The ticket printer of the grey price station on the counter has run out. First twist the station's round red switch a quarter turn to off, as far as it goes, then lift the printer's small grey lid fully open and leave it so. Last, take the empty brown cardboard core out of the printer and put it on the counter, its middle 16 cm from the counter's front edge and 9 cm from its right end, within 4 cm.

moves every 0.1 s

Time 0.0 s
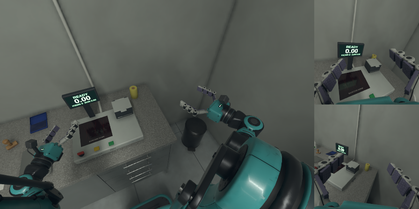C550 R536617365427507568569503573116e534549261 L401641342509507599590458495116e428556250

R500499499 L500499499
L499500499500501501500
L498502498499502502500
L496507498497505504500
L493512497495508507500
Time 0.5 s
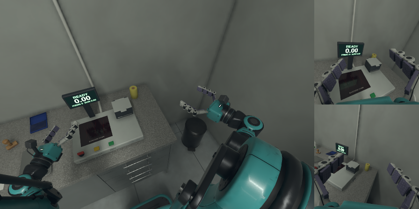C550 R536617365428507569569503572116e534549261 L400642342511509599591459493116e427557250

L489519497492512510500
L486524496491515512500
L485527496489517513500
L485529496489517514460
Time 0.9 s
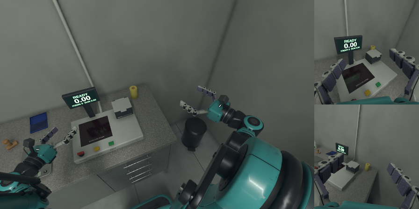C550 R536617365427507568569503573116e535549261 L396649341524520595594470483116e422559251

R501498498 L486529496488517514460
L486529496489517514460
L487529496488517514460
L487530496488518515460
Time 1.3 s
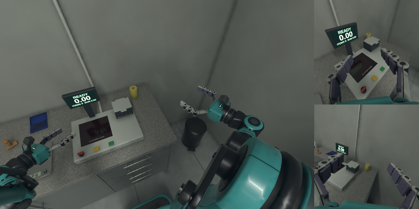C550 R536617365428507569569503572116e534549261 L391659340537536586593481468074e417562253

L487530496488518515466
L488530496489518515500
L489530496489517514500
L489531497489517514500
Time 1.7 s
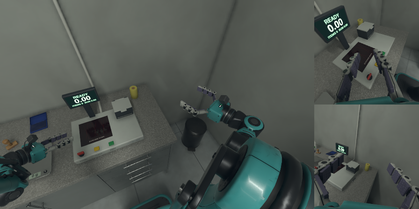C550 R536617365428507569569503572116e535549261 L387670339546553571587491451040e413565256

L490531497489517515500
L491531497489517515500
L492532497489517515500
L493532497488517515500
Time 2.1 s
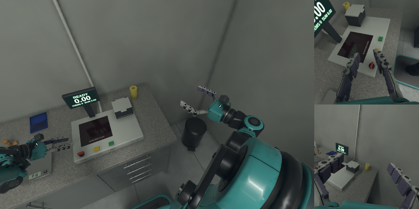C550 R537617365428507569569503572116e535549260 L384681339548569555576498436040e410569261

L494532497488518515500
L495532498488518515500
L497532498489518515500
L499532499489517515500
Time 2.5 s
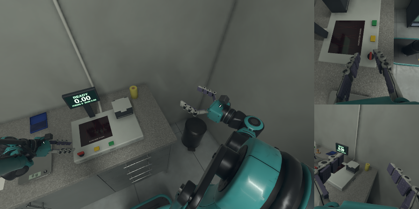C550 R537617365428507569569503572116e535549260 L382692338545582535562500421040e409573267

L501532499489517515500
L503532499489517515500
L505531500490515513500
L507530501492512510500
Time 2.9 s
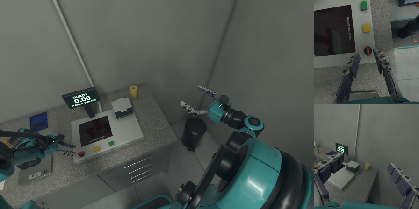C550 R537617365428507569569503572116e534549260 L382703338536592517546498411040e410578274

L509530501495508506500
L510530502
L509523501
L506513501
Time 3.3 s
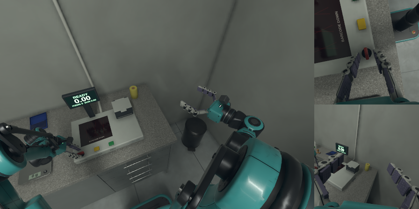C550 R537617365428507569569503572116e534549260 L385713339532594510540496408040e410583280

hold
L501500499
hold
hold
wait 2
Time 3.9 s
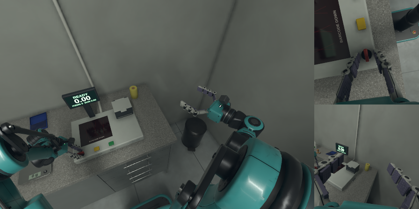C550 R537617365428507569569503572116e534549260 L386715339532594510540496408040e409584281

L500497499
hold
hold
hold
L501498499500500501460
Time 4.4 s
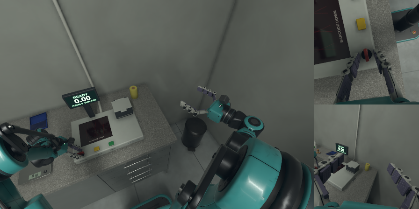C550 R537617365428507569569503572116e534549260 L386715339532594510540496408040e409584281

hold
L502499499
L502499499500500500500
hold
L501499499500498499500
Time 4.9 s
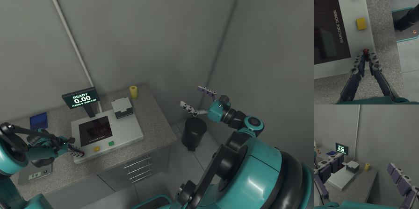C550 R537617365428507569569503572116e535549260 L386715339531595510540497408010e410583281

L502499498500495499500
L502499498500490499500
L502499498500485499500
L502499498499481499500
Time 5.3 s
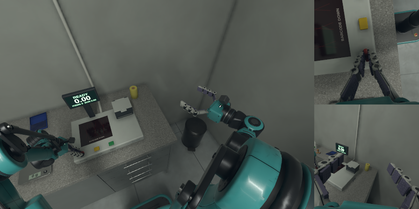C550 R537617365428507569569503572116e535549260 L386715339530595513548497412010e410583280

L502499498499477499500
L502499498499476499500
L502499498500475499500
L502499498500474499500
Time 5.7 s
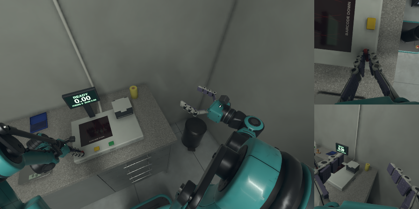C550 R537617365428507569569503572116e535549260 L386715339525595520569497427010e411581279

L502499498500474499500
L502499498500474499500
L502499499500475499500
L502499499500475499500
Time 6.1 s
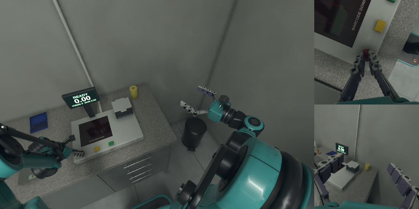C550 R537617365428507569569503572116e534549260 L386714338518595527587497450010e412579277

L502499499500474499500
L502499499500474499500
L502499499500474499500
L502499499500475499500
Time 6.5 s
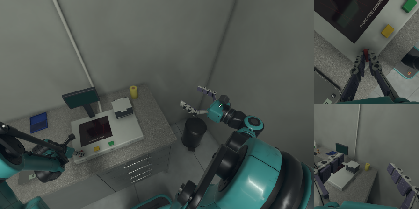C550 R536617365428507569569503572116e534549260 L387714338510595531597497477010e414577277

L502499499500475499500
L502499499500475499500
L502499499500475499500
L502499499500475499500
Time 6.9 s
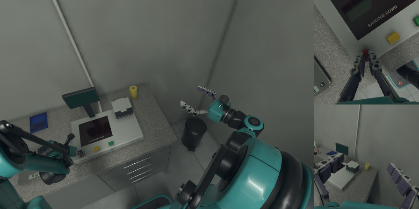C550 R536617365428507569569503572116e534549260 L387714338501595533600497506010e417576278

L502499500500475499500
L501499500500477499500
L501499500500479499500
L501499500501484499500
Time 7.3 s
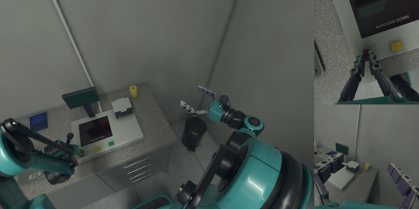C550 R536617365428507569569503572116e534549260 L387714338492595532595497532010e419575279

L501499500501489499500
hold
hold
hold
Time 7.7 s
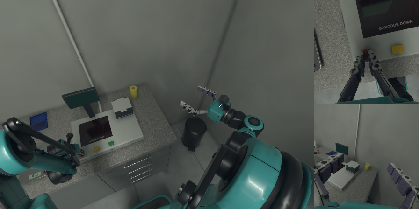C550 R536617365428507569569503572116e534549260 L387714338489594531592497540010e420575280

hold
R496502500501500498500 L500499499500498499530
R491507502501499496500
R483514504502498492500
R475521506503497489460
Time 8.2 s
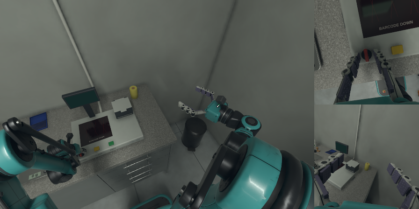C550 R534619366427509568568500573116e535549261 L387715338489595531591497541040e420575279

R465529508504496484460 L500498499
R457536510505495480460
R452541511505495478460
R450543512506495477460
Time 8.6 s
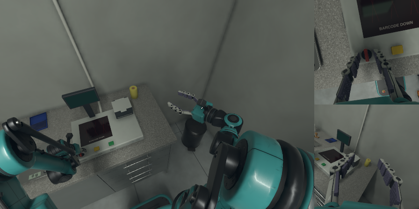C550 R521630369427520565563483576068e537549264 L387714338489595531591497541040e420575279

R450543512506495476460
R450543513506494476460
R450543513506494476467
R450544514506494476500 L500497499
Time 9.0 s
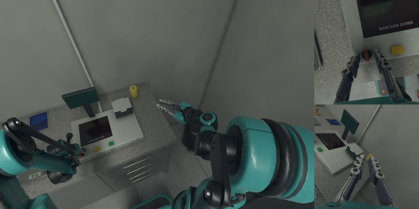C550 R505645374430534563551462577005e538550273 L387714338489595531591497541040e420575279

R450544514506494476500 L500487498
R451544514506494476500 L500474495
R451543514505495476500 L498459491
R452543515506495476500 L496450487
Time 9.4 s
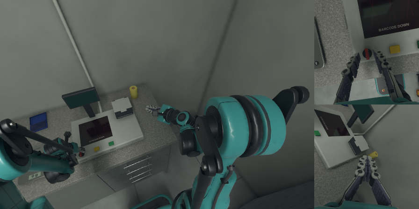C550 R488660379437548562534445577000e534553286 L387708337490595530591497541040e423570274

R452543516506494476500 L493445483501500500500
R452543516506494477500 L491445480
R452544517505494477500 L488446476
R453544518505495477500 L487448475
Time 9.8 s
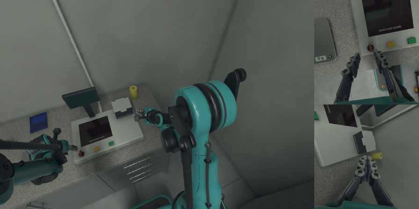C550 R472675385447559562513434574000e523559300 L384691332490595531591496541040e431559259

R454544519505495476500 L487454475
R456544520506494476500 L488463478
R457545522506494476500 L492476485
R460544524506494477500
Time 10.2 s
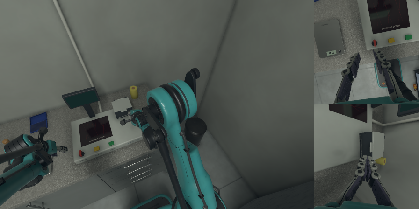C550 R457690392460567563490429569000e508569310 L381678324490595531591496541040e438553247

R468539523505496480500
R478531520504497484500
R488518513
hold
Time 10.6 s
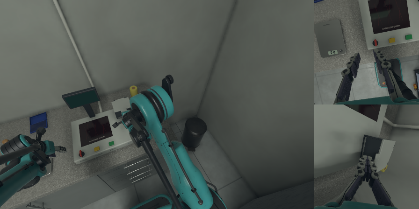C550 R448702398471570565473429565000e498579315 L380677324490594531591496541040e439553246

R500501501
hold
hold
hold
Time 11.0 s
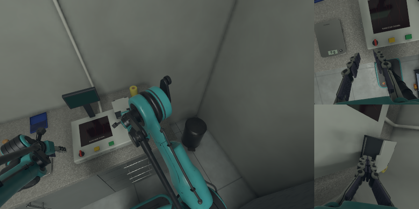C550 R448703399472570565472429565000e497580316 L380677324490594531591496541040e438553246

hold
hold
R502497499 L502498500
R503496499
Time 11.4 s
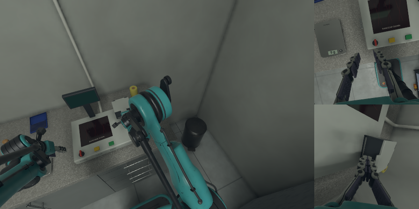C550 R448703399472570565472429565000e497580316 L380677324490594531591496541040e439553246

hold
hold
hold
hold
R498504504
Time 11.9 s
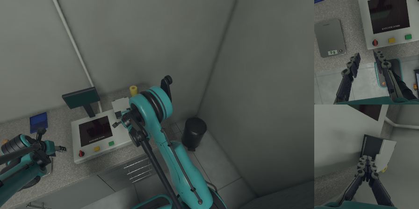C550 R448702399472570565472429565000e497579316 L380677324490594531591496541040e439553246

R496509509
R495507512
R495500512
R497489508
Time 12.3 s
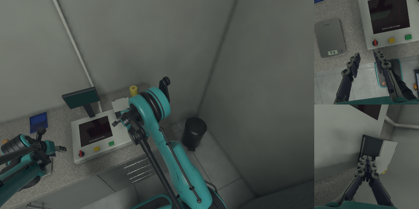C550 R446704403472570565472429565000e496582318 L380677324490594531591496541040e439553246

R499480504
R500471503
R499463505
R497461509
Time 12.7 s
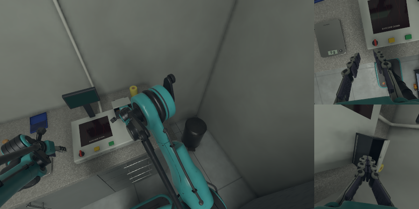C550 R446696404472571565472429565000e499577315 L380677324490594531591496541040e439553246

R495459514500500500500
R493458519498500499500
R491460523495500498500
R488465528491500496500
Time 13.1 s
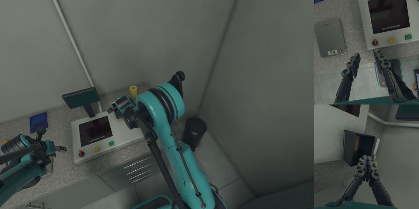C550 R443683411473574562471432568000e503571310 L380677324490594531591496541040e438553246

R486470533487500495500
R485476537485499494500
R484481539484500493500
R485487537485500493500
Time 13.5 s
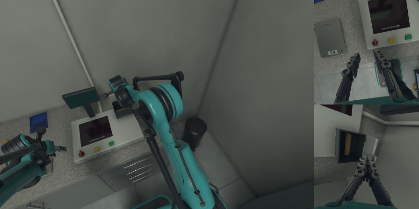C550 R438676423479585548466448578000e503573313 L380677324490594531591496541040e439553247

R486493534486500494500
R489498528489500495500
R491500523491500497500
R494501518493500497500
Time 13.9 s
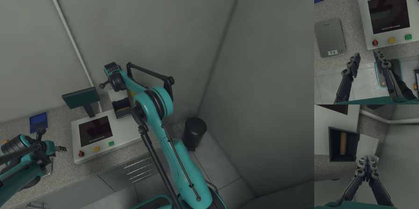C550 R434675432485592536464461584000e499585322 L380677324490594531591496541040e439553246

R495501514494500498500
R497500509
hold
R500499502500500500500
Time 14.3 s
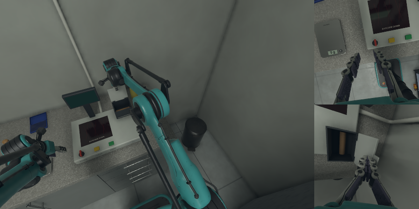C550 R432676435486594532463466586000e497592327 L380677324490594531591496541040e439553246

hold
hold
hold
R503502495498500499500
R507506487495500498537
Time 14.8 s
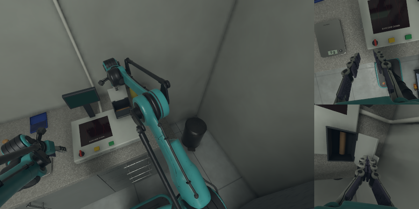C550 R432676435487594531463466586000e497592327 L380677324490594531591496541040e438553247

R512514476490500496500
R515520468487500494500
R516527466484500493500
R514533469484500493500
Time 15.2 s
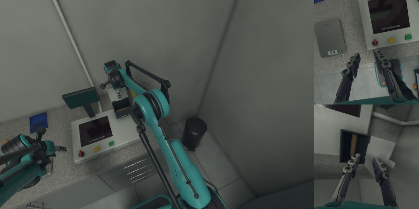C550 R436682426492598519461480590037e497592327 L380677324490594531591496541040e439553246

R511533477485500494500 L501498499
R507528485488500495500
R504517492
hold
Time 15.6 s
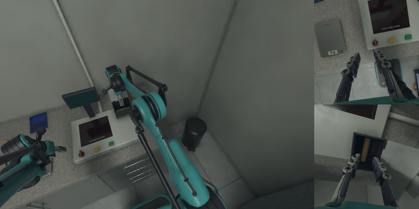C550 R439692420498600505461495592037e495599330 L380677324490594531591496541040e439553246

R502501497
R502499498499500500500
hold
hold
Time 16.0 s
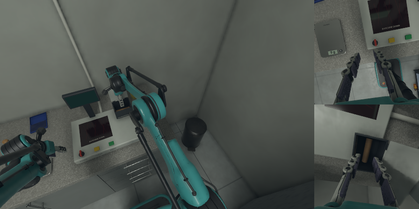C550 R439693420499600503461496592037e495600331 L380677324490594531591496541040e439553246

hold
R501508500
R501519500
R501531501
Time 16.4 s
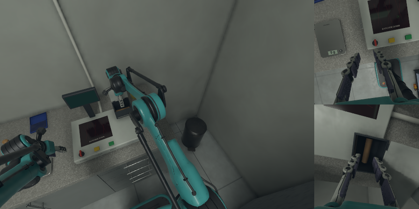C550 R439695420499600503461496592037e494602331 L380677324490594531591496541040e439553246

R501536502
R501536501
R501533500
R501528500
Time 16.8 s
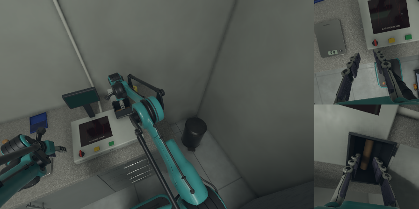C550 R439707421499600503461497592037e493609333 L380677324490594531591496541040e439553246

R500523500
R501515500
hold
R501501499
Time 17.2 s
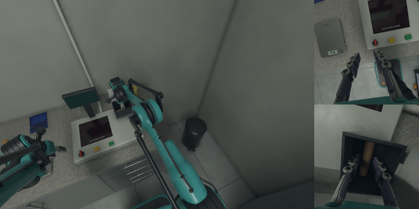C550 R439714421499600503461497592037e492613335 L380677324490594531591496541040e439553246

R501498499500500500486
hold
hold
hold
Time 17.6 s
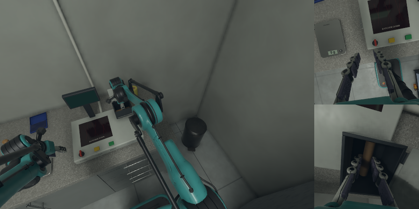C550 R439714421499600503461497592025e492613335 L380677324490594531591496541040e439553246

hold
R501498499500500500497
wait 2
R501485499
R501471498
R502455498
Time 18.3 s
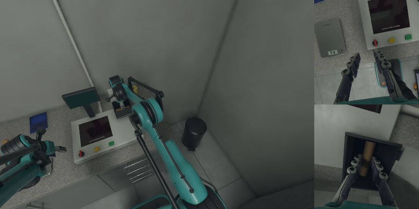C550 R439709421499600503461497592025e493611334 L380677324490594531591496541040e439553246

R504447496501500501500
R514445493503500501500
R526449489506500503500
R544462483508500504500
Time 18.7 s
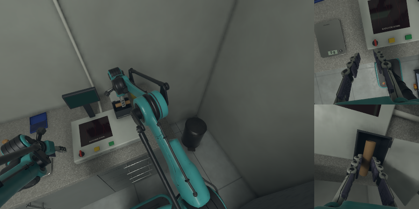C550 R444692419497600507461492592025e497597329 L381677324490594531591496541040e439553246

R558476478510500504500
R567490475511500504500
R569500474511500504500
R568508474511500504500
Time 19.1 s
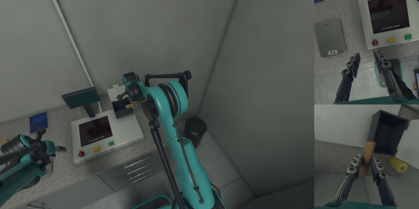C550 R464689411492598519461479590025e508577320 L380677324490594531591496541040e439553246

R567515474510500504500
R565522475509500504500
R563528476507500503500
R558537478
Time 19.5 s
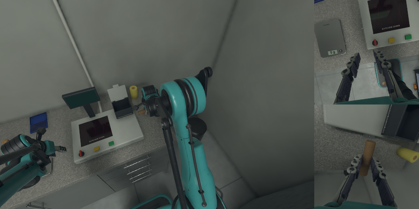C550 R485697404487595530462468587025e517570316 L380677324490594531591496541040e438553246

R552545480
R541554484
R531560487
R519556492
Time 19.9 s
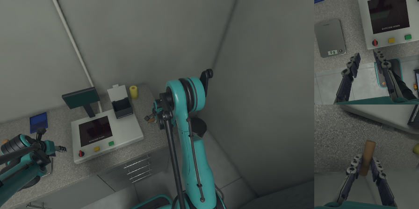C550 R498715399487594531463467586025e521576324 L380677324490594531591496541040e438553246

R511547495
R504534497
R502523498
R501513498
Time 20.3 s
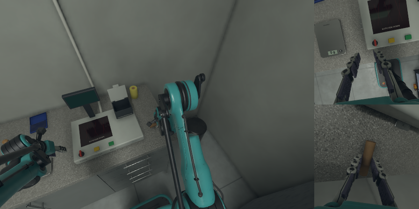C550 R500727398487594530463467587025e520587333 L380677324490594531591496541040e438553246

hold
R500501499500500500500
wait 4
R500498499500500500513
hold
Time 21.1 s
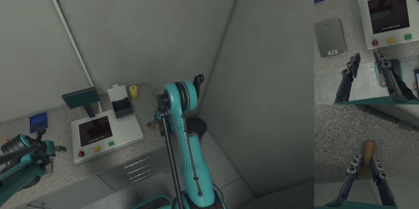C550 R500728398487595530462467587025e519588334 L380677324490594531591496541040e438553246

hold
hold
R501499499
hold
R501493499
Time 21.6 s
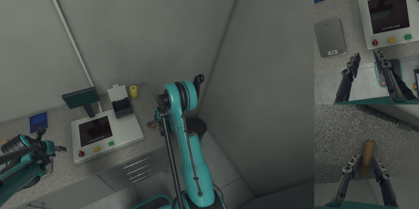C550 R500728398487595530462467587037e519588334 L380677324490594531591496541040e438553246

R502483497
R502469495
R503455493
R503446492
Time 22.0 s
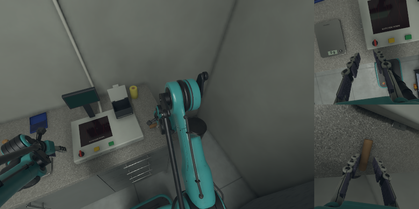C550 R501720397487595530462468587038e521581329 L380677324490594531591496541040e438553246

R503442492
R503441493
R503441493
R503445494
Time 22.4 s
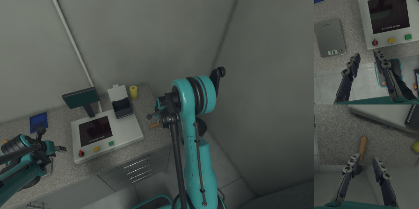C550 R501702395487595530462468587038e524568315 L380677324490594531591496541040e438553246

R503454494
R502467496
R502481498
hold
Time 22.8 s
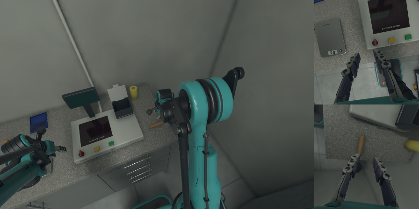C550 R502689394487595530462468587038e527561305 L380677324490594531591496541040e438553247

hold
R500498499
hold
hold
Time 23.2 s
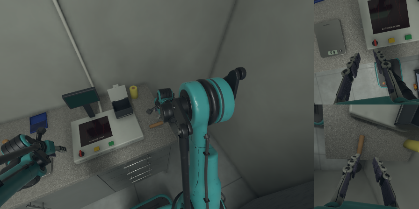C550 R502689393487595530462467587038e527560304 L380677324490594531591496541040e438553246

hold
hold
R500499499
hold
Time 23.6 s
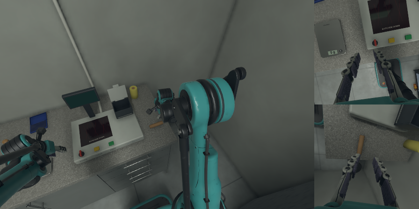C550 R502689393487595530462467587038e527560305 L380677324490594531591496541040e438553246

hold
hold
hold
hold
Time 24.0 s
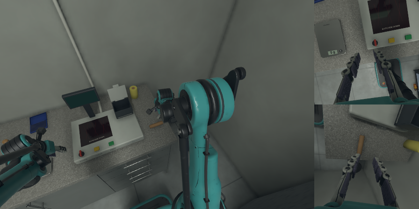C550 R502689393487595530462467587038e527560305 L380677324490594531591496541040e438553246

done
